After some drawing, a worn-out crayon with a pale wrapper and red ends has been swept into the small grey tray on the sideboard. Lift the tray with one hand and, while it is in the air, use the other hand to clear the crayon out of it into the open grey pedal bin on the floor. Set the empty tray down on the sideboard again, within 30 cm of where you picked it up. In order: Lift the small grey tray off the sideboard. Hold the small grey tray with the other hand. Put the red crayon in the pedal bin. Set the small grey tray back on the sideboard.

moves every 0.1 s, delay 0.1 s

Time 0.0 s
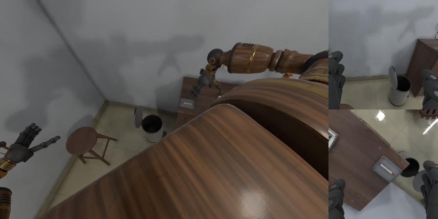C557 R561643380500600500416500446126t500425645i523574647m500574647r477574647e618556323 L349642308537519591593499462126t500576645i523426647m500426647r477426647e390618198

hold
Ri500503499r500503499
Ri500511495r500511495
Ri500517491r500517491
Ri500521487r500521487
Ri500516489r500516489
Ri500511492r500511492
Ri500507495r500507495
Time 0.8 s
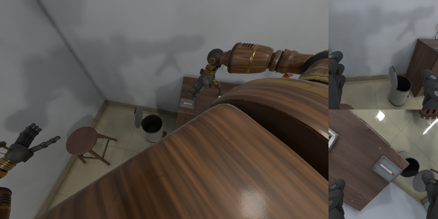C557 R561643380500600500416500446126t500424645i523595635m500574647r477595635e618556323 L349642308537519591593499462126t500576645i523426647m500426647r477426647e390618198

hold
Ri500502498r500502498
Li500498499r500498499
Ri500501499r500501499 Li500490495r500490495
Ri500502498r500502498 Li500486493r500486493
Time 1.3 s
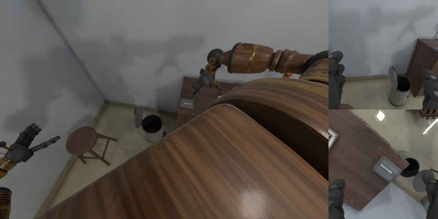C557 R561643380500600500416500446126t500424645i523600631m500574647r477600631e618556323 L349642308537519591593499462126t500576645i523426646m500426647r477426646e390618198

Li500480489r500480489
Ri500504496r500504496 Li500485491r500485491
Ri500504496r500504496 Li500487491r500487491
Li500491493r500491493
hold
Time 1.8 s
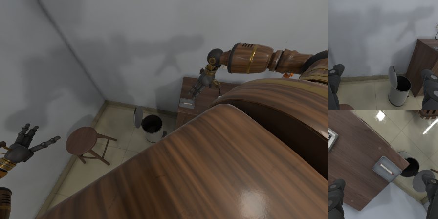C557 R561643380500600500416500446126t500424645i523599632m500574647r477599632e618556323 L349642308537519591593499462126t500576645i523403634m500426647r477403634e390618198

hold
R499501500500501501500
R498503500500502503500
R495507500499503505500
R493511499498505508500
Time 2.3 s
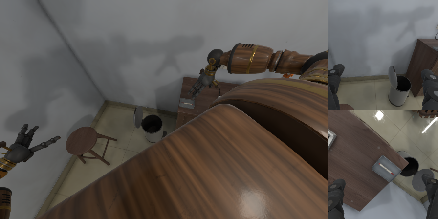C557 R560644380498600500415498447126t500424645i523599632m500574647r477599632e618555323 L349642308537519591593499462126t500576645i523398630m500426647r477398630e390618198

R489514499498507512500
R488515500498508513500
R486516501498510515500
R485515501498510515500
R486514501498510515500
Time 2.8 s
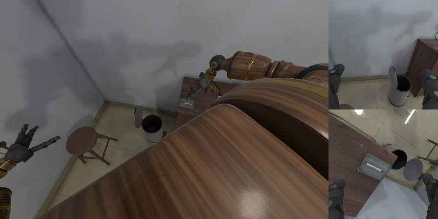C557 R554651380476597498411477460126t500424645i523599632m500574647r477599632e619565319 L349642308537519591593499462126t500576645i523398630m500426647r477398630e390618198

R486513502499510515500
R487512502499511514500
R487511502499511514500
R487510503499511514500
R488509504500511514500
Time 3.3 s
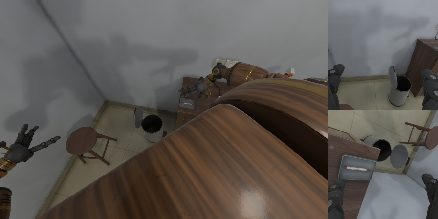C557 R546658381451587503415453478126t500424645i523599632m500574647r477599632e619575314 L349642308537519591593499462126t500576645i523398630m500426647r477398630e390618198

R489508504500512514500
R490507504499512513500
R490506505500512513500
R491505505500512513500
R493505505500513512500
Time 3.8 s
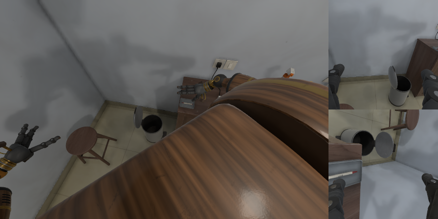C557 R539662384432572515427432496126t500424645i523599632m500574647r477599632e619585308 L349642308537519591593499462126t500576645i523398630m500426647r477398630e390618198

R493504506500513512500
R494503506500513512500
R495502507500514512500
R497502506500514511500
R498501506500514511500
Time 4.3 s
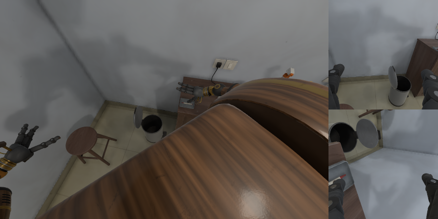C557 R536664388424555533445417513126t500424645i523599632m500574647r477599632e618593301 L349642308537519591593499462126t500576645i523398630m500426647r477398630e390618197

R498501506499515510500 L500499499
R498501506499515510500
R498500506499515510500
R500499506498515509500
R501498505497516508500
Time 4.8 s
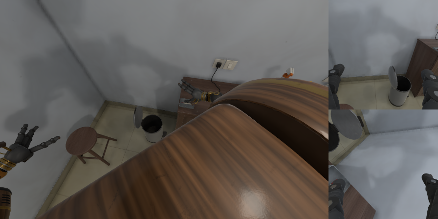C557 R535664392426541553468409527126t500424645i523599632m500574647r477599632e616600295 L349642308537519591593499462126t500576645i523398630m500426647r477398630e390618197

R501498504496516508500
R502499504495515507500
R501499504494515506500
R499498503492515506500
R498499501490514505500
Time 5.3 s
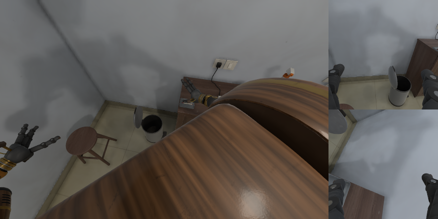C557 R536663395439537570491409541126t500424645i523599632m500574647r477599632e614603290 L349642308537519591593499462126t500576645i523398630m500426647r477398630e390618198

R497501500487511502500
R497503498484509501500
R498505497482507500500
R500507497482505499500
R503508497482504498500
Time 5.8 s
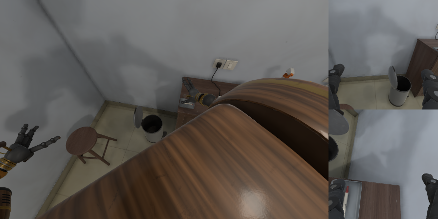C557 R535665395451552570505422562126t500424645i523599632m500574647r477599632e614603292 L349642308537519591593499462126t500576645i523398630m500426647r477398630e390618198

R506509497482503498500
R509510498482502498500
R512510499483501498500
R515509500483502498500
R517508500482503498500
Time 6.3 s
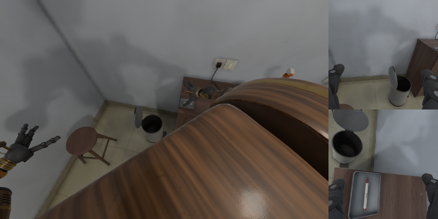C557 R539671393456574551506446584126t500424645i523599632m500574647r477599632e614600299 L349642308537519591593499462126t500576645i523398630m500426647r477398630e390618198

R520507500482503499500
R522506501482504500500
R523504502483505500500
R523502501483505501500
R522500501484505502500
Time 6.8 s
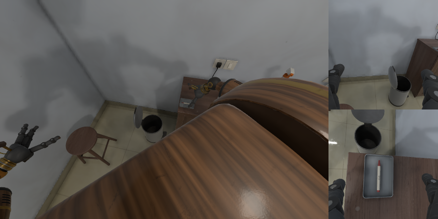C557 R550675393460588526512477596126t500424645i523599632m500574647r477599632e613597306 L349642308537519591593499462126t500576645i523398630m500426647r477398630e390618197

R519498501487505503500
R515498501490504502500
R510498500494503501500
R505499500497502501500
hold
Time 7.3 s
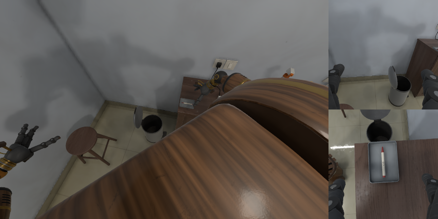C557 R559674393457590510520499598126t500424645i523599632m500574647r477599632e611595310 L349642308537519591593499462126t500576645i523398630m500426647r477398630e390618197

hold
R500501500t500501500i500503497m500499500r500503497
R500506500t500509500m500491500
R500514500t500512500m500488500
R499527501t500511500m500489500
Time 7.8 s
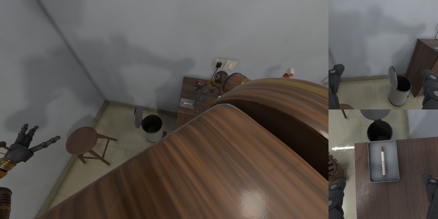C557 R559675393457590509521500598126t500427645i523599632m500571647r477599632e611596310 L349642308537519591593499462126t500576645i523398630m500426647r477398630e390618198

R499537501t500509499m500490499
R499540501t500507499m500489499
R500536501500500499500t500506500m500489500
R500527500t500506500m500488500
R500517499t500507500m500494500
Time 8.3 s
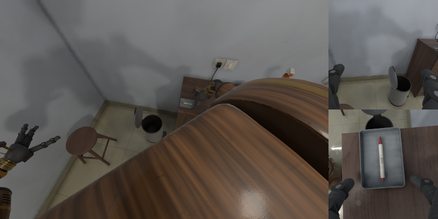C557 R559694393457590509521500598094t500441645i523599633m500552646r477599633e598610309 L349642308537519591593499462126t500576645i523398630m500426647r477398630e390618197

R500508499t500508500m500495500
R501504499t500509500m500496501
Rt500511500
R500504499t500505500m500489500 L501499501
Rt500517500i500501499m500468495r500501499
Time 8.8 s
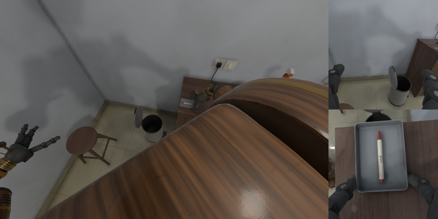C557 R559698394457590509521500598083t500447645i523599633m500547646r477599633e596612311 L349642308537519591593499462126t500576645i523398630m500426647r477398630e390618198

Rt500530497i500498502m500450486r500498502
Rt500535495i500495504m500447483r500495504
Rt500539493i500494504m500447481r500494504
Ri500494504r500494504
Ri500495504r500495504
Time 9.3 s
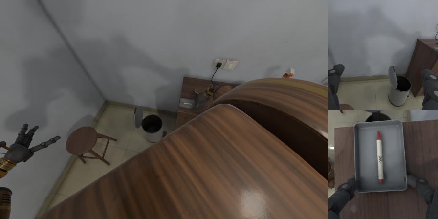C557 R559698394457590510521499598078t500448645i523594637m500544646r477594637e596612310 L349642308537519591593499462126t500576645i523398630m500426647r477398630e390618198

Rt500537494i500493504m500448482r500493504
Rt500536494m500449483
hold
Rt500535495i500496502m500450484r500493504
R501503499t500534495i500495502m500451484 L501500501
R501499499i500495502m500451485 L502500502
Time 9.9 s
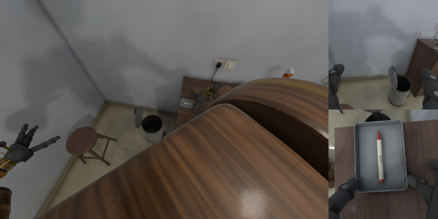C557 R559698394458590510521499598078t500448645i523584642m500544646r477589640e596612310 L349642308537519591593499462126t500576645i523398630m500426647r477398630e390618198

R500493499i500496502r500493504 L504501503499502501500
R498483500499498501500 L507501505498503502500
R495473499500496501500i500498501m500450484r500496502 L510502507498504503500
R484466496500494501500 L514503510497506503500
R472465494500492501500t500535495r500497501 L517504513496507504500
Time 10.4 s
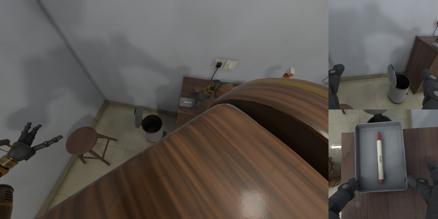C557 R558691393457590508518500598078t500449645i523578645m500544646r477582644e600609309 L352643310540522589591501459126t500576645i523398630m500426647r477398630e390619200

R462471492500491501500t500537494m500447482 L520505515495508505500
R456478490499491501500m500447481r500497501 L522505516495509506500
R452485488499492501500t500538493 L523505516494510506500
R451490487500492501500 L523505516494510506500
R450493486500492501500 L523505516495509506500
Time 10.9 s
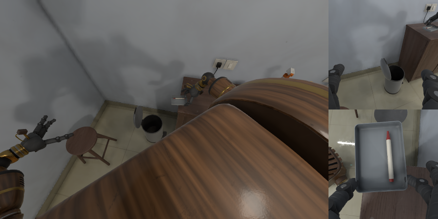C557 R537677388455589501503500600078t500448645i523577645m500544646r477578645e597610310 L364646318551534579583505444126t500576645i523398630m500426647r477398630e393621210

R450495486499493501500 L523505516495509506500
R450497486499494501500 L524505516494509506500
R450498486500494500500 L524504516494509506500
R450499486500494500500 L524504516494509506500
R450499486500493501500 L524504516494509506500
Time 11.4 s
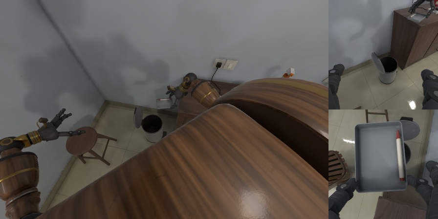C557 R510675381455589495490500599078t500448645i523577645m500544646r477578645e578623309 L377649326559548565571507430126t500576645i523398630m500426647r477398630e399623223

R450499485500493501500 L524504515494509506500
R450500485500494500500 L524503515494509506500
R451500485500494500500 L524503516494509506500
R451500485500494501500 L525503516493508506500
R451499485501494501500 L526503515493508507500
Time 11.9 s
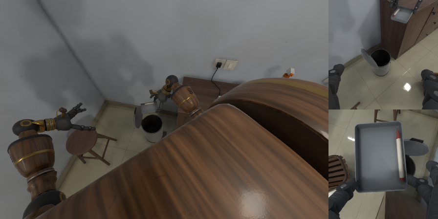C557 R482675373455589489478501597078t500448645i523577645m500544646r477578645e552631305 L390652335563561549558506419126t500576645i523398630m500426647r477398630e406622238

R451498484500494501500 L528504515494509507500
R452497483500494500500 L529505515494509506500
R454496484500494500500 L529508515494508506500
R462494486500494501500 L527510514495506505500
R470494489500495501500 L524512512496505504500
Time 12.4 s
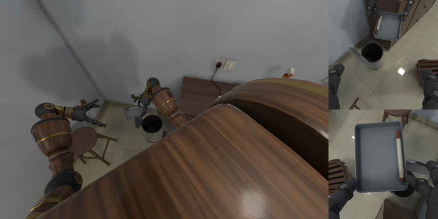C557 R455674364456588484467500594078t500448645i523577645m500544646r477578645e527631302 L405655343561573531544502410126t500576645i523398630m500426647r477398630e416619252

R480495492500497500500 L519511509498503503500
R488495495500498500500 L514510506499502502500
L509508503
R499499499 L505505502
hold
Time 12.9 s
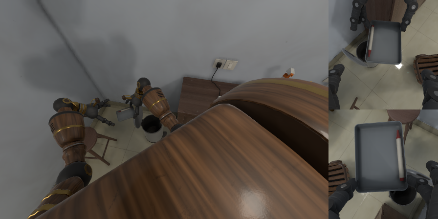C557 R445672361456588481461500592078t500448645i523577645m500544646r477578645e519629301 L414661347559577525538500408126t500576645i523398630m500426647r477398630e422618258

L501500500
hold
hold
L504504501t500496500m500504500
L509510502t500488500m500512500
L515517505500500501500m500512500
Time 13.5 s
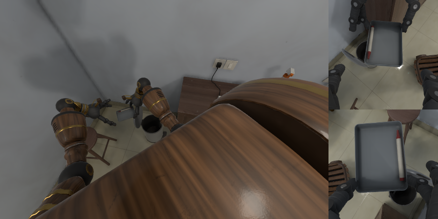C557 R445672361456588481461500592078t500448645i523577645m500544646r477578645e519629301 L416663348559577525539500408126t500573645i523398630m500429647r477398630e423618258

L518521507t500490499m500511499
L516518506t500492500m500511500
L510512504t500493500m500512500
L505506502500500501500t500494500m500512500
Lt500494500m500512500
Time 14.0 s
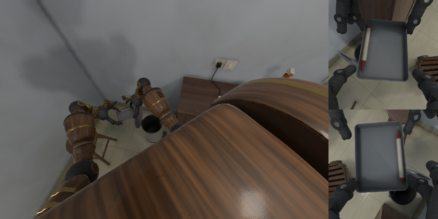C557 R445672361456588481461500592078t500448645i523577645m500544646r477578645e519629300 L423672350559577525538500408093t500559646i523398630m500448647r477398630e428618260

L500499499500500500500t500493499m500499500
Lt500492499m500498500
Lt500491500
Lt500494500m500501500
Lt500495501i500501500m500516500r500501500
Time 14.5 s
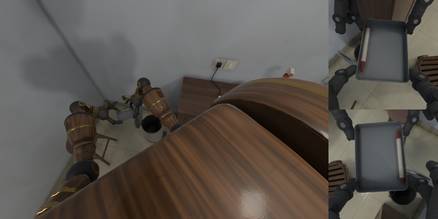C557 R445672361456588481461500592078t500448645i523577645m500544646r477578645e519629301 L424672350558577524538500408083t500550645i523398630m500449647r477398630e428618260

Lt500482499i500503502m500537494r500503502
Lt500469495i500506505m500553485r500506505
Lt500467495i500505504m500551485r500505504
Lt500463493i500504503m500553483r500504503
Li500504502r500504502
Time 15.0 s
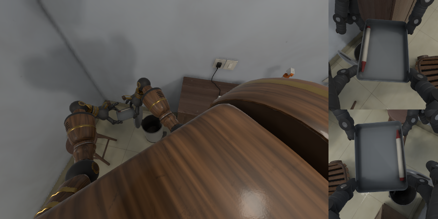C557 R445672361456588481461500592078t500448645i523577645m500544646r477578645e519629300 L423672350558577524538500408078t500549645i523407637m500454646r477407637e428618260

hold
Li500501500r500501500
hold
hold
Rt500530498i500502499m500454489r500501500
Rt500516501i500508496m500468496r500508496
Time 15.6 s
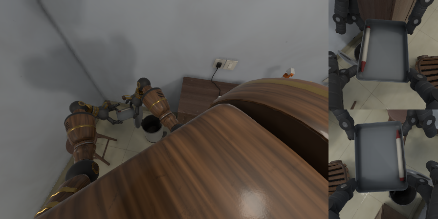C557 R445672361456588481461500592078t500448645i523577645m500544646r477578645e519629301 L423672350558577524538500408078t500549645i523416643m500453646r477416643e428618260

Rt500495504i500514492m500498505r500516491
Rt500484502i500517489m500521502r500520487
R500500499t500480499i500516489m500530499r500516489
Rt500484498i500513491r500511492
Ri500508494m500514497
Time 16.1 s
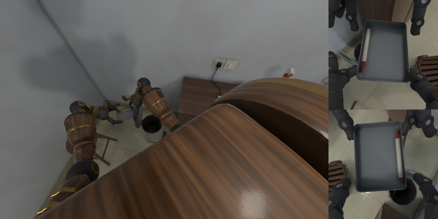C557 R445672361456588481461500592117t500431647i523597633m500565649r477599632e519629301 L423672350558577524538500408078t500549645i523416643m500453646r477416643e428618260

Rt500497499
Rt500497499
R500498499t500506499m500493499
R500496499t500511499m500489499
R500492500m500490499
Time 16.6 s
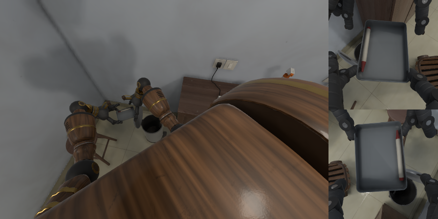C557 R445671361456588481461500592122t500429646i523602629m500568647r477601630e519629300 L423672350558577524538500408078t500549645i523416643m500453646r477416643e428618260

R500487500t500509499m500489499
R500483500t500507500m500488500
R500482499t500507500m500488500
R498484497499500500500t500507500m500487499 L500500500
R497489494498500500500t500507500m500488495 L500500500501500500500
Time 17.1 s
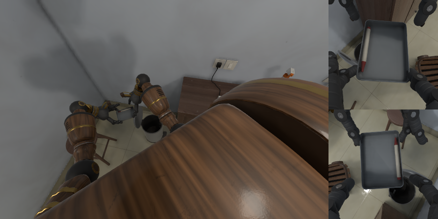C557 R445664360456588481461500592091t500442645i523603629m500550646r477601630e518628301 L424672350558577524538500408078t500549645i523416643m500453646r477416643e428618260

R496495493498500500500t500507500m500487490 L500500500502500500500
R496500493498500499500t500508500m500487486 L499500500503500500500
R497502494t500509498m500489489 L499500500505500501500
R498502496499500500500t500510495m500490494 L499500499506500501500
R498502496t500510491m500491498 L500500499507500500500
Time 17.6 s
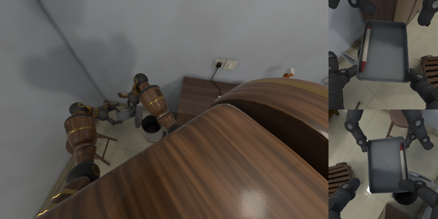C557 R443663357457588479461503592060t500453645i523603629m500530632r477601630e516628300 L423672351558576529538506408078t500549645i523416643m500453646r477416643e429619258

R498502497499500500500t500510488m500487499 L500499500508500501500
R499502497499500500500t500512488m500493500 L499500500507500501500
R499501497499500500500t500510492m500495500 L499500500505500500500
R498502497499500500500t500508496m500496500 L500501500504500500500
R498502497499500500500t500506499m500497500
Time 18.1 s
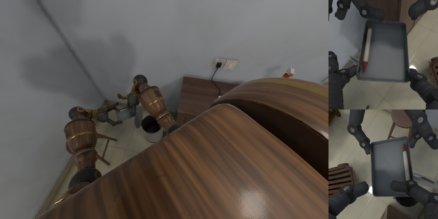C557 R442664355457587477461505592031t500470629i523603629m500518631r477601630e515628299 L423672351557573538538517409078t500549645i523416643m500453646r477416643e430623254

R499502497499500500500t500505500 L500500500501500500500
R499502497t500507500
R498502497499500500500
R498501497t500505500
R499501497499500500500t500505500
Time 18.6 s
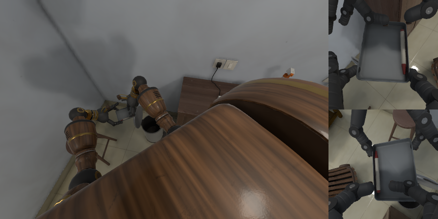C557 R441665354457587475461507592021t500478629i523603629m500516631r477601630e515628298 L423673351557572539538519409078t500549645i523416643m500453646r477416643e430623253

R499502496t500504500
R499502496499500500500t500501499i500499501m500497499r500501499
R498502497t500504497i500495504m500491496r500499501
R498502497499500500500t500501499i500499500m500498499r500501499
R498501497t500501501i500501499m500503501r500502498
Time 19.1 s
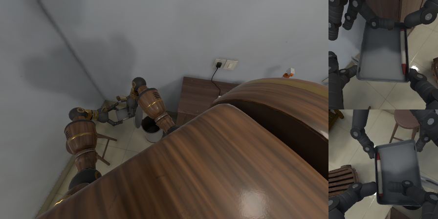C557 R440666352457586474461508592011t500482628i523600631m500511629r477601631e514628297 L423673351557572539538519409078t500549645i523416643m500453646r477416643e430623253

R499501497499500500500
R499501498
R500501498
R500501498r500503497
R500501498499500499500
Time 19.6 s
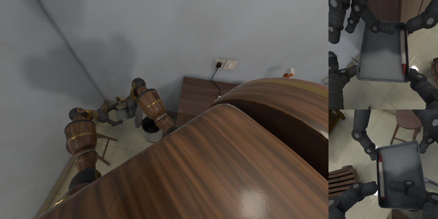C557 R440667351457586473461509592016t500482629i523602629m500515630r477601631e514628297 L423673351557572539538519409078t500549645i523416643m500453646r477416643e430623253

hold
R500500500500500500500
hold
R500499500
R500499500
hold
R500499500
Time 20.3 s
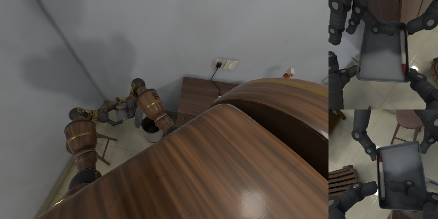C557 R440667351457586473461510592016t500482629i523602629m500515630r477601631e513628297 L423673351557572539538519409078t500549645i523416643m500453646r477416643e430623253

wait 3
R499504501498500499500 L499499499499500499500
R498508502497500498500 L498499499497500498500
R497509502496500497500 L498500499496500498500
R496509501496500497500 L498500499496500498500
R496508501496500498500 L497500499496500498500
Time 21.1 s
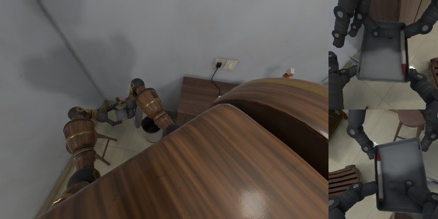C557 R439670351460586469462515591016t500482629i523602629m500515630r477601631e512626300 L422673351559573536538515409078t500549645i523416643m500453646r477416643e429622254

R497506500496500498500 L497499499496500498500
R498505500496500498500 L498499498496500498500
R498503500496500498500 L499499499496500498500
R499502500494500497500 L499499500494500497500
R499499500492501496500 L500500501491500496500
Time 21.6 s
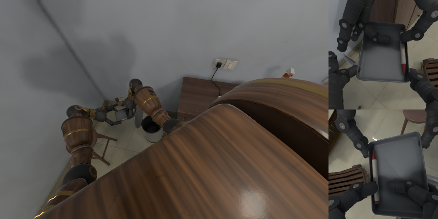C557 R437674352463585462462524590016t500482629i523602629m500515630r477601631e510623305 L421673350561573531539506408078t500549645i523416643m500453646r477416643e426619257

R500499501490501496500 L500500501490500496500
R500499501490500496500 L500499501490500496500
R500498501491500496500t500501499 L499499501490500496500
R500498500491500496500 L499499501491500496500
L500499500495500497500
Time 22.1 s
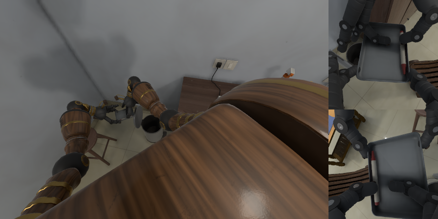C557 R437673352469580448466542584015t500483629i523602629m500515630r477601631e506616314 L421673350567572517538486409078t500549645i523416643m500453646r477416643e420610266

R500499500498500499500
hold
L500499499
hold
L499499500500500500500
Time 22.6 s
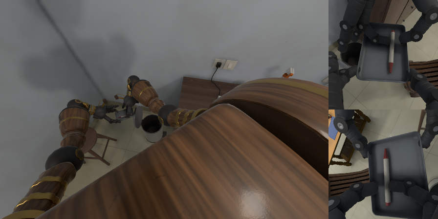C557 R437673352471577444467547582015t500483628i523602629m500515630r477601631e505613317 L421673350569571514538481409078t500549645i523416643m500453646r477416643e418606269

hold
Rt500500501
hold
hold
R502500499 L501499499
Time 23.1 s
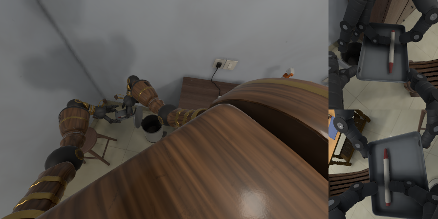C557 R437673352471577444466547582015t500483629i523602629m500515630r477601631e505613317 L421673350569571514538481409078t500549645i523416643m500453646r477416643e418605269

R502500499m500500501 L502499499
hold
hold
hold
R500500500501500501500t500505500m500494500r500502498
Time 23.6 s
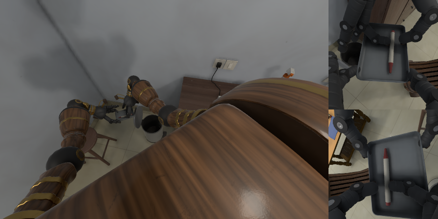C557 R437673351471577444467547582015t500483629i523602629m500515631r477601631e505614317 L421673350568572514538481409078t500549645i523416643m500453646r477416643e418606269

R500501500
R500502501502500501500m500494499
R500502501503500501500t500504499m500494499
R500502501503500501500t500504500m500495500
Rt500504500m500495500
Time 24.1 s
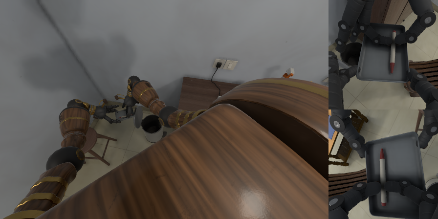C557 R437674352470579446466544583003t500488629i523602629m500509631r477600632e506615315 L421673350569572514538481409078t500549645i523416643m500453646r477416643e418606269

Rt500500498m500498498 L501498499
R500499499t500502497i500497503m500495496r500501499
R500500501t500504496i500494505m500492494r500497503
Ri500494505r500494505
Rt500506496i500494505m500492495r500493505
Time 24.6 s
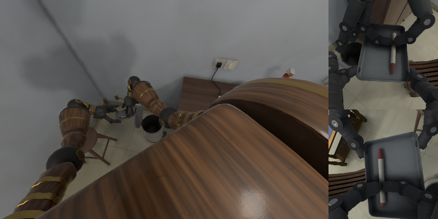C557 R437674352469579447466542584002t500488629i523600631m500507631r477599633e506615315 L421672351568572514538481409078t500549645i523416643m500453646r477416643e418606269

Ri500494505r500493505
Ri500493505
Rt500506497i500493505r500494504
R499500498
Ri500496503r500495503
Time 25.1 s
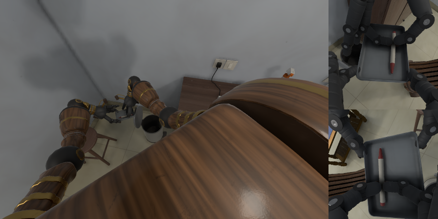C557 R437674353469579447466542584002t500488629i523590639m500507631r477590639e506615315 L421672351568572514538481409078t500549645i523416643m500453646r477416643e418606269

R499500499
Rt500506496i500499500
Ri500501499r500498501
hold
R500497500
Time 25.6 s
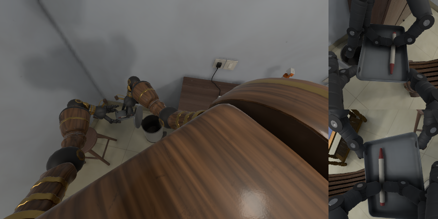C557 R437674352470579447466542584002t500488630i523585643m500507630r477585642e506615315 L421672350568572514538481409078t500549645i523416643m500453646r477416643e418606269

R500493500r500498501
R501486501
R503477502500501500500
R510474507502504501500
R520477512504509502500
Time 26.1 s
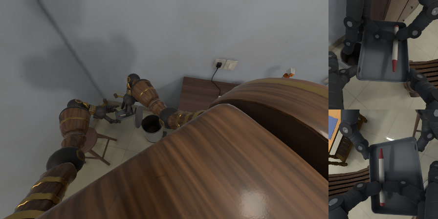C557 R437668353469580448466542584002t500488630i523584643m500507630r477583643e506616314 L421672350569571514538481409078t500549645i523416643m500453646r477416643e418606268

R525486514507512503500 L501499499
R524499516510513504500 L501499499501500501500
R520511517511513503500 L499499499502500501500
R517517517511513503500 L499500499503500501500
R515521517511513502500 L499500500504500502500
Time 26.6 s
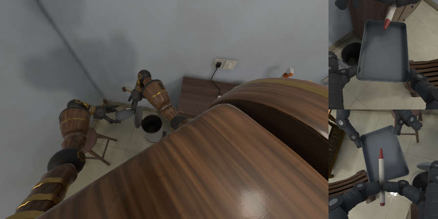C557 R448664362456584468483527595002t500488630i523584643m500507630r477582643e519626309 L421672350568572515538483409078t500549645i523416643m500453646r477416643e418608268

R515525517511514501500 L500500499505500503500
R516528518511514501500 L501498499506500503500
R516531519510515500500 L502499499506500503500
R516534520509516499500 L502499500505500503500
R515537521507517498500 L501500500504500503500
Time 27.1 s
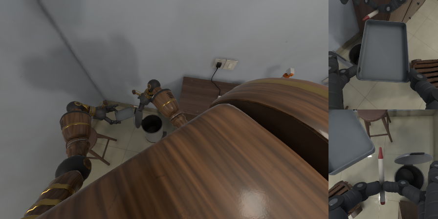C557 R456678372450586498509508599002t500488629i523584643m500507630r477582644e531632301 L421672350564573522539494408078t500549645i523416643m500453646r477416643e422614263

R513539522505517498500 L500499500503500502500
R512541523502518498500 L500500500502500501500
R511541523500518498500
R511540522500518498500 L500500500501500500500
R509538521500518497500
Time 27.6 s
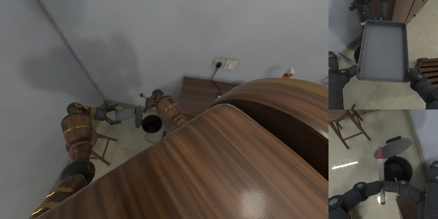C557 R464700385456588518540501592002t500488630i523584643m500507630r477582644e532632302 L421672350562574526539500408078t500549645i523416643m500453646r477416643e425617260

R507536519499518497500
R504530515499516498500
R503522511499513498500
R502514508499510498500 L501499500
R501508506499506499500
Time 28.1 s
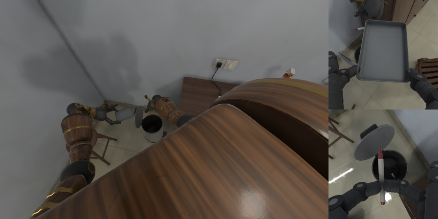C557 R468718395467590528566500576002t500488630i523584643m500507630r477582644e525625312 L421672350562574526539500408078t500549645i523416643m500453646r477416643e425617260

R501504503500503500500
L501499500
hold
hold
hold
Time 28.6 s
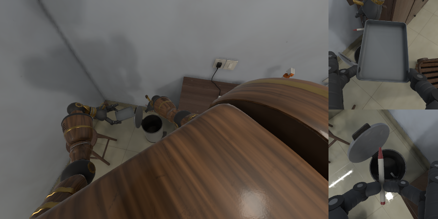C557 R468720396469590530570500572002t500488630i523584643m500507630r477582644e522623315 L422672350562574526538500408078t500549645i523416643m500453646r477416643e425617260

R499500500 L499500499
L499500499
R499501500e499501501 L500502499
R500505499e499505500 L500505500e500505500
R500509499e500510500 L500508500e500509500
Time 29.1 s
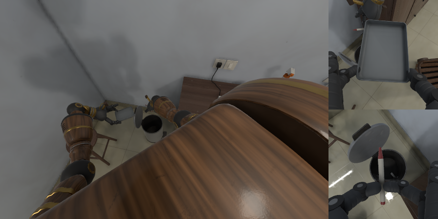C557 R468720396469590530570500572002t500488630i523584643m500507630r477582644e522622315 L421672350562574526539500408078t500549645i523416643m500453646r477416643e425617260

R501512499e500514500 L500511499e500514500
R500516500e500517500 L500516499e500518500
R499520500e498518502 L499520500e499520500
R498523500e496516504 L499523500e499520500
R499524500e495514506 L500524500e499519501
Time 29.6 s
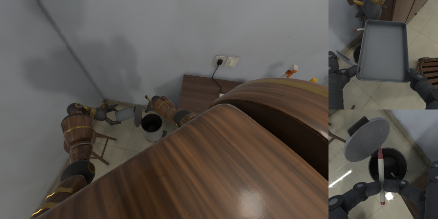C557 R468721396469590530570500572002t500488630i523584643m500507630r477582644e522622316 L421673350562574526539500408078t500549645i523416643m500453646r477416643e425617260

R501522500e498517503 L501522499e499519500
R501518500e500520500 L500518500e500520500
R501518500e501521499 L500518500e500520500
R501519500m500493496r500498500e500521500 L501519500e500520501
R501520500e500520500 L501520500e500520500
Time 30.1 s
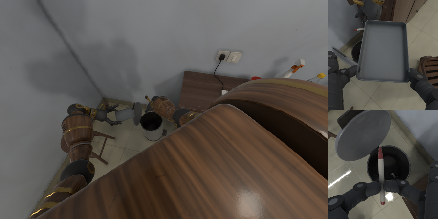C557 R467722396469590530570500572002t500488630i523584643m500507630r477582644e521621317 L421674350562574526539500408078t500549645i523416643m500453646r477416643e424617260

R500519500r500498501e500520500 L501519500e500520500
R500519500r500497501e499519501 L500519500e500520500
R500519500e499519500 L500519500e500520500
R500519500e500521499 L500519500e500520500
R500518499e501523497 L500518498e500521499
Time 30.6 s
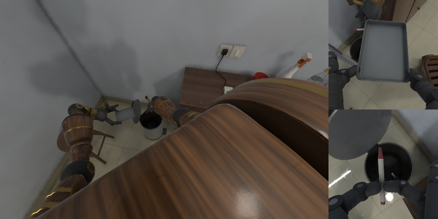C557 R468722396469590530570500572002t500488629i523584643m500507631r477578645e521621317 L421674350562574526539500408078t500549645i523416643m500453646r477416643e425617260

R501519499e500521500 L500519499e500521500
R501520500e499519501 L501520501e500519501
R501520501e499519501 L501520502e500518501
R500519501e500520500 L501519501e500519501
R500518500e500521499 L500518499e500521500
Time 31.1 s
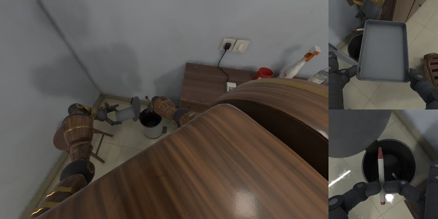C557 R468722396469590530570500572002t500488629i523584643m500507631r477577645e521621317 L421674350562574526538500408078t500549645i523416643m500453646r477416643e425617260

R500519500e499520500 L500519499e500521500
R500520499e500521500 L500520499e500521500
R499520499e499520500 L499520499e500521499
R499519499e499520500 L499519499e500520499
R500519500e499519501 L500519499e500520500
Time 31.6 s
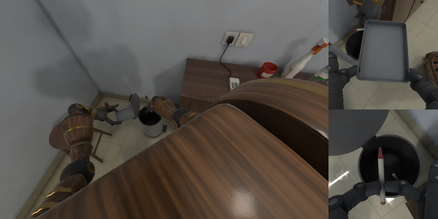C557 R468722396469590530570500572002t500488629i523584643m500507631r477577645e521621317 L421674350562574526539500408078t500549645i523416643m500453646r477416643e425617260

R501518500e501521499 L500518500e500520500
R500518500e501521499 L500518500e500520500
R500520500e499519501 L500519500e500520500
R500520499e499519501 L501520499e500520500
R500518500e501521499 L501518500e500520500
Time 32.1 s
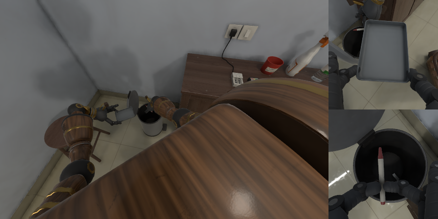C557 R468722396469590530570500572002t500488629i523584643m500507631r477577645e521621317 L421674350562574526539500408078t500549645i523416643m500453646r477416643e425617260

R499519500e500521499 L499519500e500520500
R499520500e499520500 L499520500e499521500
R499520500e499520500 L499520499e500521500
R500517500e501523498 L500517500e500521500
R501514500e504526494 L501514500e501521499
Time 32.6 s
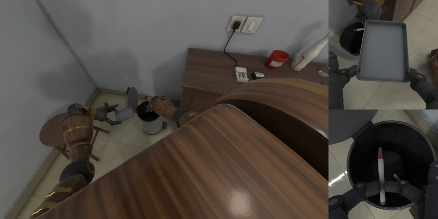C557 R467722396469590530570500572002t500488629i523584643m500507631r477577645e521621317 L421674350562574526539500408078t500549645i523416643m500453646r477416643e424617260

R501511499e504520495 L501511500e501517500
R502507499e502511498 L501507500e500509500
R501503500e500503500 L501503500e500503500
Re499500501
R500500500
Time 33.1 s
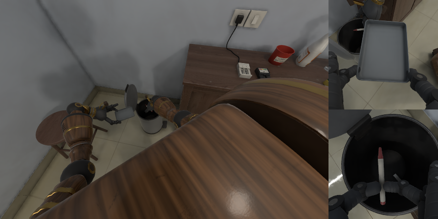C557 R468720396469590530570500572002t500488629i523584643m500507631r477577645e522623315 L421672350562574526539500408078t500549645i523416643m500453646r477416643e425617260

hold
hold
Rt500504497i500503498m500496498
Rt500501500i500501500m500499500
Rt500499500m500501500
Rt500497500m500503500
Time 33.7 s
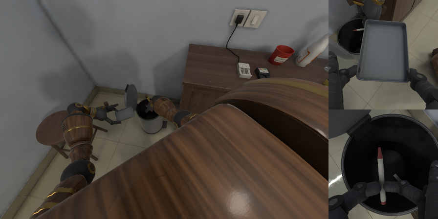C557 R468720396469590530570500572002t500488629i523584643m500507631r477577645e522622315 L421672350562574526539500408078t500549645i523416643m500453646r477416643e425617260

Rt500495500m500504500
Rt500493500i500508495m500509500r500510495 L500499499
R500499500t500495500i500511493r500517491
Ri500512491
Ri500509493r500515490
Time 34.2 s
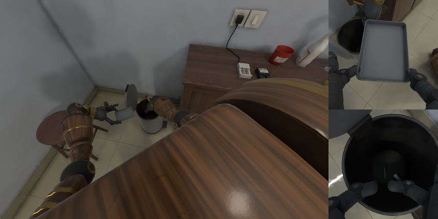C557 R468720396469590530570500572017t500482629i523592638m500516631r477589639e522622315 L421672350562574526539500408078t500549645i523416643m500453646r477416643e425617260

R501500500i500507494r500510492
Ri500507494r500507494
Ri500504497r500504496
Ri500504497
R499499499t500501500i500504496
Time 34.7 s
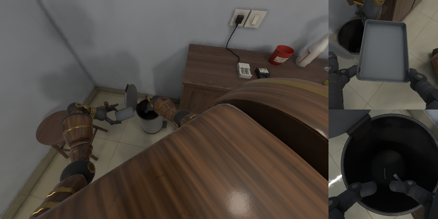C557 R468720396469590530570500572019t500481629i523599632m500517631r477601630e522622315 L421672350562574526539500408078t500549645i523416643m500453646r477416643e425617260

Ri500503497
Ri500503497
R500499500i500503498 L500499500
R500497500e499497501 L500497500
R500493500i500503497e499493501 L500493500e500494500
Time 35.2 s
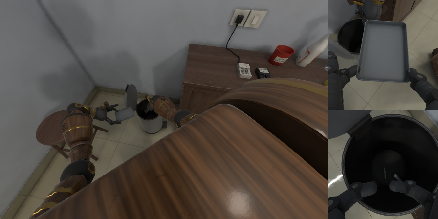C557 R468720396469590530570500572018t500481629i523600631m500517631r477602629e522623315 L421672350562574526539500408078t500549645i523416643m500453646r477416643e425617260

R500489500e499489501 L500489499e500489500
R501485500e500485500 L500485499e500486500
R501482500e499481500 L500481500e500482500
R500478500e500480499 L500478500e500480500
R500475500e501481497 L500475500e500479500
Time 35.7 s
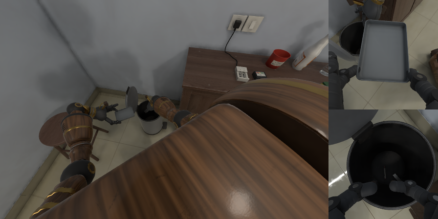C557 R468720396469590530570500572018t500481629i523603629m500517631r477602629e522624315 L421672350562574526539500408078t500549645i523416643m500453646r477416643e425618260

R500474499e502482496 L500474500e501479500
R500476499e501481497 L501476500e500479500
R500478499e500479500 L501479499e500479500
R500478500e500478500 L500478499e500479500
R500478500e500479500 L500478500e500479500
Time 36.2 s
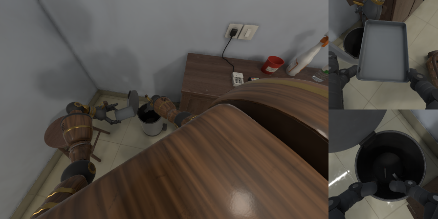C557 R468719396469590530570500572018t500481629i523603629m500517631r477602629e523625314 L421671350562574526539500408078t500549645i523416643m500453646r477416643e425619260

R501478500e500480500 L500478500e500479500
R501479499e499479501 L501479499e500479500
R500479500e499478501 L500479499e500479500
R498478500e499479500 L499479499e499479500
R498479500e498479501 L498479500e499479500
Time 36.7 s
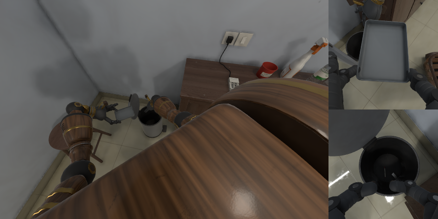C557 R468718396469590530570500572018t500481629i523603629m500517631r477602629e523625314 L421671350562574526539500408078t500549645i523416643m500453646r477416643e425619260

R500480500e498479501 L499479500e499479500
R501480500e499479501 L501480499e500480500
R501479500e500480499 L501479500e500479500
R500479500e500480499 L501479500e500479500
R501478499e501481499 L501478500e500479500
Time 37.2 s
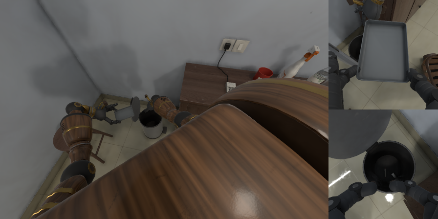C557 R467718396469590530570500572018t500481629i523603629m500517631r477602629e523625314 L421670350562574526539500408078t500549645i523416643m500453646r477416643e425619259

R501479499e500479500 L501479500e500479500
R501479500e500478501 L500478500e500478500
R500478501e499479501 L500478500e500479500
R500478500e500480499 L500478500e500480500
R500480499e499479500 L500480499e500480500
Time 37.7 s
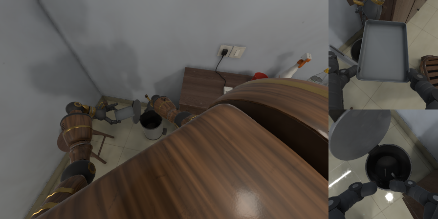C557 R468718396469590530570500572018t500481629i523603629m500517631r477602629e523625314 L421670350562574526539500408078t500549645i523416643m500453646r477416643e425618260

R500479499e499479500 L500479499e500479500
R500477500e500479500 L500478500e500479500
R500478500e500479500 L500478500e500479500
R501479500e499479501 L501479500e500479500
R500479500e499478501 L500479500e500479500
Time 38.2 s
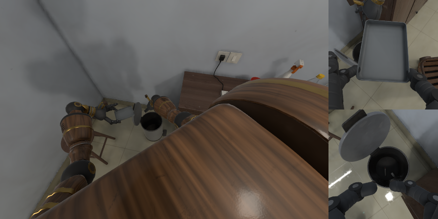C557 R468718396469590530570500572018t500481629i523603629m500517631r477602629e523625314 L421670350562574526539500408078t500549645i523416643m500453646r477416643e425618260

R500479500e499478501 L500479500e500479500
R500479500e499479501 L500479499e500479500
R500480499e498478502 L501481498e500479500
R501484499e496475504 L500484499e499478501
R501489500e497481504 L500488501e499483502
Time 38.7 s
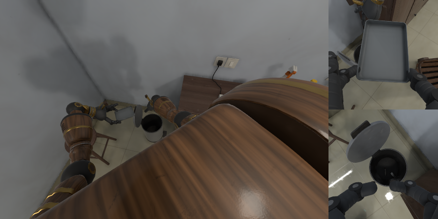C557 R468719397469590530570500572018t500481629i523603629m500517631r477602629e523624315 L421671350562574526539500408078t500549645i523416643m500453646r477416643e425619260

R501493501e499490502 L500492502e499490501
R500496501
hold
hold
hold
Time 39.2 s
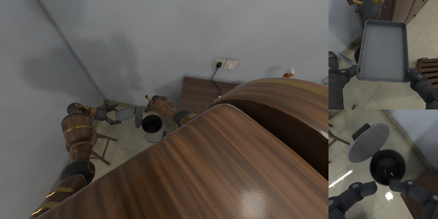C557 R468720396469590530570500572018t500481629i523603629m500517631r477602629e522622315 L421672350562574526538500408078t500549645i523416643m500453646r477416643e425617260

hold
R501495499500498500500
R504490498500496500500
R508481497500493500500
R511472496501489501500
R511463494501486502500
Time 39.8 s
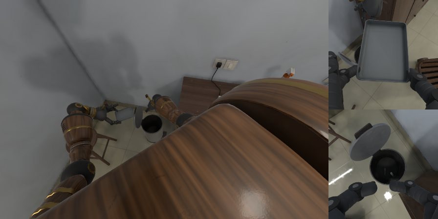C557 R470716396467590528565500576018t500481629i523603629m500517631r477602629e526626312 L421672350562574526539500408078t500549645i523416643m500453646r477416643e425617260

R510458491501483502500
R507455489501482502500
R504454487500482502500
R499454485500482502500
R494454483500482502500
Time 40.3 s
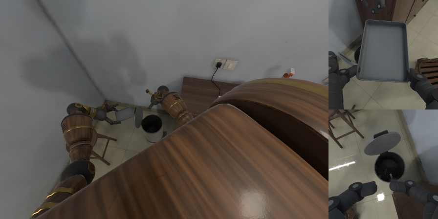C557 R474693390458589519540500592018t500482629i523603629m500517631r477602629e540631305 L421672350562574526539500408078t500549645i523416643m500453646r477416643e425617260

R491454481499482501500
R487454480499482501500
R482456478500483501500
R479459476500483500500
R475462475499482500500
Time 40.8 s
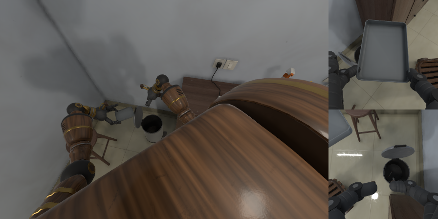C557 R468669379452588504508499600018t500482629i523603629m500517631r477602629e540632304 L421672350562574526539500408078t500549645i523416643m500453646r477416643e425617260

R472466474499482500500
R469474473499483499500
R468483474500483498500
R472495478500484497500
R479505484500487497500
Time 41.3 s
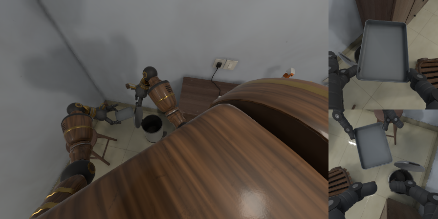C557 R453653365455588489476500597018t500482629i523603629m500517631r477602629e523629303 L421672350562574526539500408078t500549645i523416643m500453646r477416643e425617260

R487510491500491498500
R494510496500495499500
R499506499
hold
R500499499501500500500
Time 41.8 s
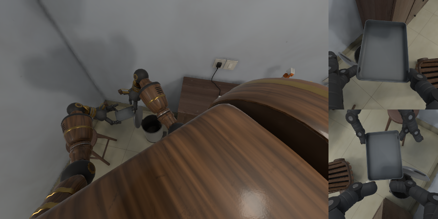C557 R446657360460590482462501592018t500482629i523603629m500517631r477602629e516627301 L421672350562574526539500408078t500549645i523416643m500453646r477416643e425617260

hold
hold
hold
hold
R501500501
R501500502
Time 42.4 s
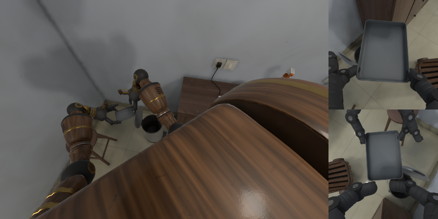C557 R446657360460590483462500592018t500482629i523603629m500517631r477602629e516628301 L421672350562574526539500408078t500549645i523416643m500453646r477416643e425617260

hold
hold
hold
Rt500498502m500502502
Rt500486511m500514511
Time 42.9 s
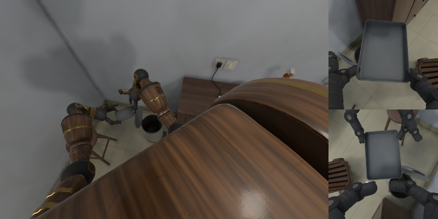C557 R447657361460590483462500592018t500482629i523603629m500517631r477602629e516627301 L421672350562574526539500408078t500549645i523416643m500453646r477416643e425617259

Rt500466518m500535517
Rt500452514m500544514
Rt500456505m500538505
Rt500473499m500526498
Rt500485497m500513498
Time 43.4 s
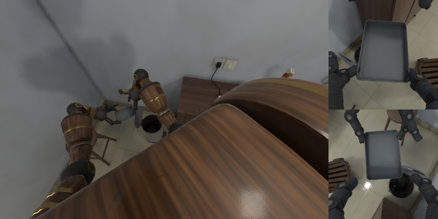C557 R447657361460590483462500592104t500439648i523603629m500561649r477602629e516627301 L421672350562574526539500408078t500549645i523416643m500453646r477416643e425617260

hold
hold
L500499500
R500503499t500508500m500492500
R499509499t500512500m500488500 Lt500465493m500554484
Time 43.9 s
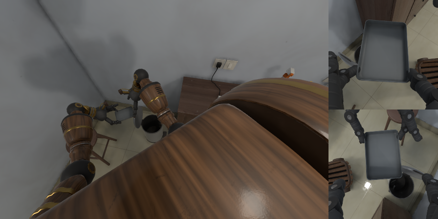C557 R446657361460590483462500592126t500425645i523603629m500574647r477602629e516627301 L421672350562574526539500408078t500549645i523416643m500453646r477416643e425617260

R498518499t500511500m500489500
R496528498500499500500t500509499m500490499
R495529497t500507499m500490499
R494521497t500506500m500489500
R495512498t500506500m500488500
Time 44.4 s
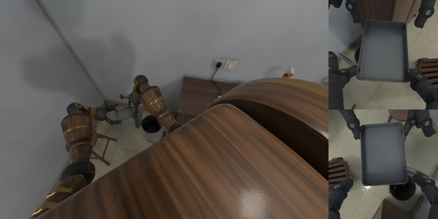C557 R445668360460590482461501592100t500439645i523603629m500556647r477602629e516628300 L421672350562574526539500408078t500549645i523416643m500453646r477416643e425617260

Rt500507500m500489500
R500500499t500508500m500501500
Rt500509500
Rt500509500
Rt500503500m500499500
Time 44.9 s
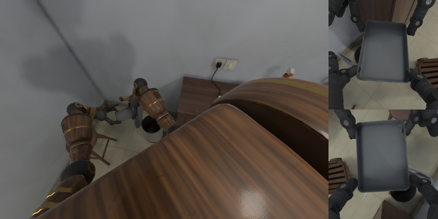C557 R444672359460590483461500592085t500448645i523603629m500551647r477602629e515628299 L421672350562574526538500408078t500549645i523416643m500454647r477416643e425617260

Rt500508500i500497503m500478499r500499501
Rt500521498i500494505m500458493r500497503
Rt500532495i500494505m500446485r500494505
Rt500533494i500494505m500449485r500494505
R501499499t500537492i500494505m500447483r500494505
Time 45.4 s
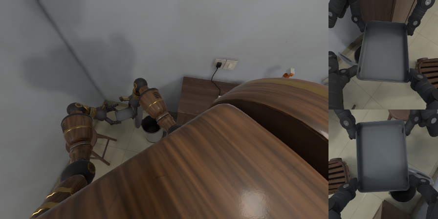C557 R444672359460590483461500592079t500451645i523598633m500547647r477600631e515628299 L421672350562574526538500408078t500549645i523416643m500454647r477416643e425617259

Ri500494505r500494505
R501500500t500536493i500493505r500493505
Rt500535493r500493504 L500500501
Rr500493504
Rr500514489
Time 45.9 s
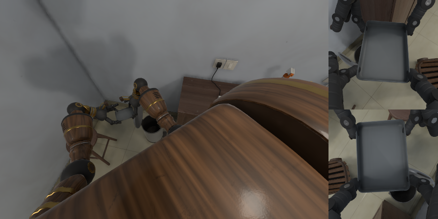C557 R444672359460590483461500592078t500452645i523590640m500547647r477590639e516628299 L421672350562574526538500408078t500549645i523416643m500454647r477416643e425617260

Rr500515489
Rr500514490
L499500499
hold
hold
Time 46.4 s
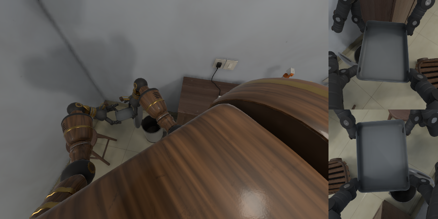C557 R444672359460590483461500592078t500452645i523589640m500547647r477604628e515628299 L421672350562574526538500408078t500549645i523416643m500454647r477416643e425617260

Rr500502498 L500499500
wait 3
Lt500482498i500498499m500529496r500498499
Lt500499500i500499500m500500501r500499500
Lt500501500m500499500
L500498500t500502500m500497500
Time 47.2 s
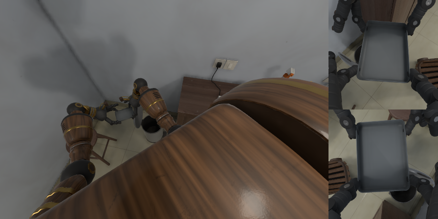C557 R444672359460590483461500592078t500452645i523589640m500547647r477603629e515628299 L421672350562574526538500408081t500551645i523416643m500452647r477416643e425617260

L497496498t500503500i500501500m500497500r500501500
R501499500 L493491496t500507500i500495497m500493500r500495497
R504501502500501500500 L486484492t500514500i500488492m500487500r500488492
R509502504 L480478486t500512500
R519504506500503500500 L474476477t500507500
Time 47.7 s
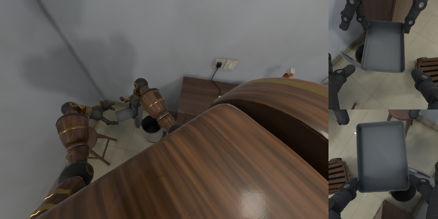C557 R445672360460590483462500592078t500452645i523589640m500547647r477603629e516628299 L417667348562574526539500408101t500561645i523408638m500442647r477408638e423618258

R529505509500504500500 L472477470i500495496r500495496
R540505513500505501500 L475480469i500495496r500495496
R548504515500506501500 L480484472
R552503515500507501500 L486489480i500496497r500496497
R553501515500506501500 L492494488i500496496r500496496
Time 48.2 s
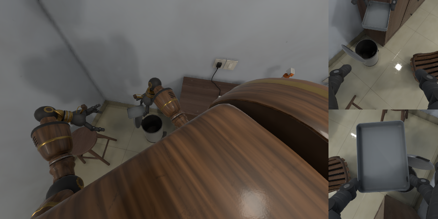C557 R465675366458590487470500596078t500452645i523589640m500547647r477603629e532632301 L404656333561574526539500408109t500565645i523401633m500438647r477401633e416622248

R553500515500506501500 L497497495
R552499515499506500500 L498499498i500496496r500496496
R551499515499506500500 Li500497498r500497498
R551499515500506501500
R553499514500506501500 Li500497497r500497497
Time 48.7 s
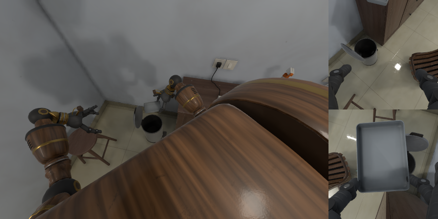C557 R493675374456589492482500598078t500452645i523589640m500547647r477603629e560630305 L402655331562574526539500408109t500565645i523400631m500438647r477400631e414622245

R554498513500506501500
R553498513500506500500
R554499513500506500500
R554501513500506501500
R553502513500507501500
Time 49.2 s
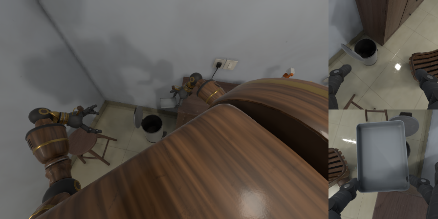C557 R523674382454589497493500600078t500452645i523589640m500547647r477603629e588618308 L402655331562574526539500408109t500565645i523398629m500438647r477398629e414622245

R553503512500507501500
R553505512500507500500
R552509512500508500500
R550514511500508501500
R546522510500509501500
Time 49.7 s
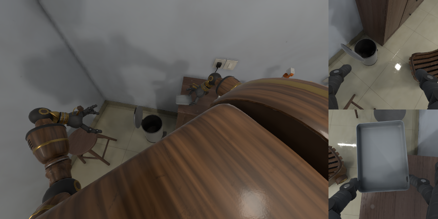C557 R551678389453588503507500600078t500452645i523589640m500547647r477603629e606603309 L402655331562574526539500408109t500565645i523397629m500438647r477397629e414622246

R539528508501510501500
R525531505501508500500
R513530502500505500500
R504524500500503500500 L499500500
R501516499
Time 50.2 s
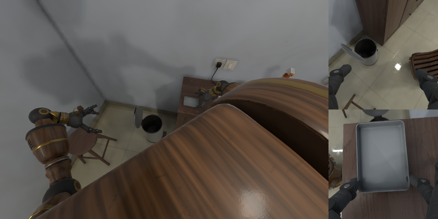C557 R566693392452587509520501598078t500452645i523589640m500547647r477603629e604605308 L402655331562574526539500408109t500565645i523397629m500438647r477397629e414622245

R499510499 L500499499
R500508499
R500505500
L500500501
hold
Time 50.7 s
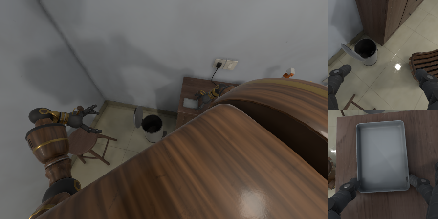C557 R566697392453588510521500598078t500452645i523589640m500547647r477603629e600609309 L402655331562574526538500408109t500565645i523397629m500438647r477397629e414622246

hold
hold
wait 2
L499500500
hold
hold
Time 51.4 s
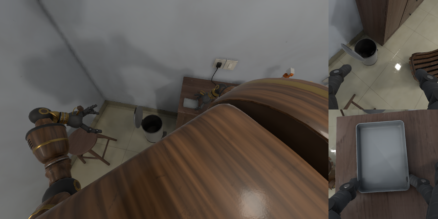C557 R566697392453588511521500598078t500452645i523589640m500547647r477603629e600609309 L402655331562574526539500408109t500565645i523397629m500438647r477397629e414622246

hold
Rt500518498m500471496r500501499
Rt500501500m500500501r500501500
Rt500499500m500501500
Rt500498500m500503500
Rt500497500m500503500r500501500
Rt500493500i500504497m500508500
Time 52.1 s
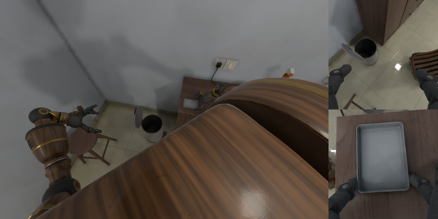C557 R566697392453588511521499598083t500449645i523589640m500549647r477602629e600609309 L402655331562574526539500408109t500565645i523397629m500438647r477397629e414622246

Rt500485500i500509494m500519500
Rt500486500i500509493m500522499
Rt500491500i500509493m500519498
Rt500497500i500507494m500511498
Rm500502499 L500500500
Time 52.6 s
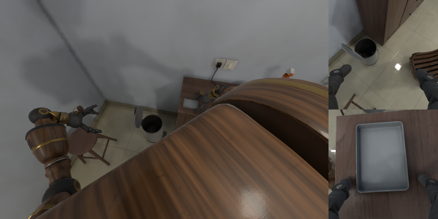C557 R566698392453588510521500598117t500434645i523598634m500569646r477603629e600609309 L402655331562574526539500408109t500565645i523397629m500438647r477397629e414622246

Rm500494501
Rm500492501
R500500500t500501500i500501499m500494501
hold
Rt500501501m500495501
R500497500t500509502i500497503m500484503r500496503
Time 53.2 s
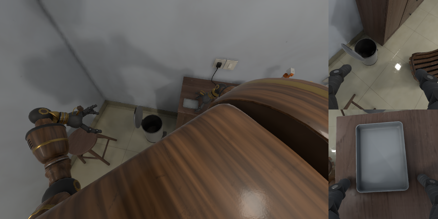C557 R566698392453588510521500598115t500433645i523602629m500566646r477603629e600609309 L402656331562574526539500408109t500565645i523397629m500438647r477397629e414622246

R500493500t500516503i500494505m500473503r500494505
R501485500t500499499i500501500m500503499r500501500
R501474500m500512498
R503464499t500492498
R505456499
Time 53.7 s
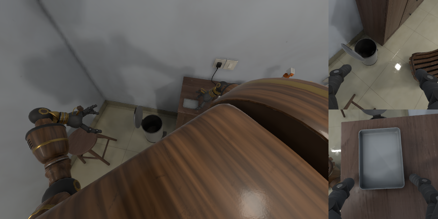C557 R566691392453588510521500598102t500438646i523601630m500557648r477601630e605605308 L402656331562574526539500408109t500565645i523397629m500438647r477397629e414622246

R506456498
R506461499
R505470499
R503480499
R501490499
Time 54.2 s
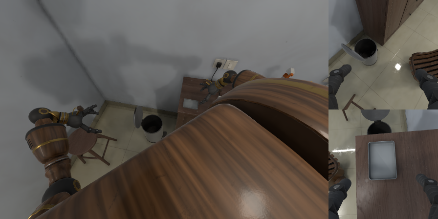C557 R569670391454588510521500598111t500435645i523603629m500564647r477602629e619581311 L401656331562574526539500408109t500565645i523397629m500438647r477397629e413622246

R501496500
hold
hold
hold
hold
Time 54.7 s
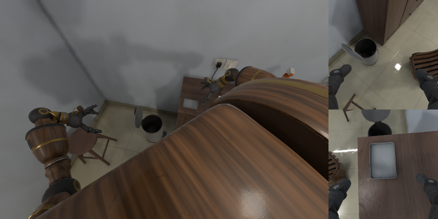C557 R570667391453588510521500598112t500435645i523603629m500564647r477602629e620577312 L401656331562574526539500408109t500565645i523397629m500438647r477397629e413622246

hold
hold
hold
hold
hold
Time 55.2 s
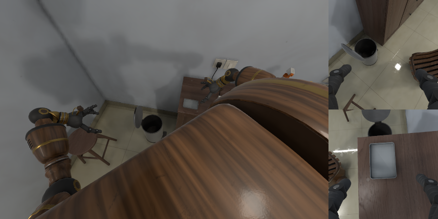C557 R570667391453588510521500598112t500435645i523603629m500564647r477602629e620577312 L402656331562574526539500408109t500565645i523397629m500438647r477397629e414622246

done
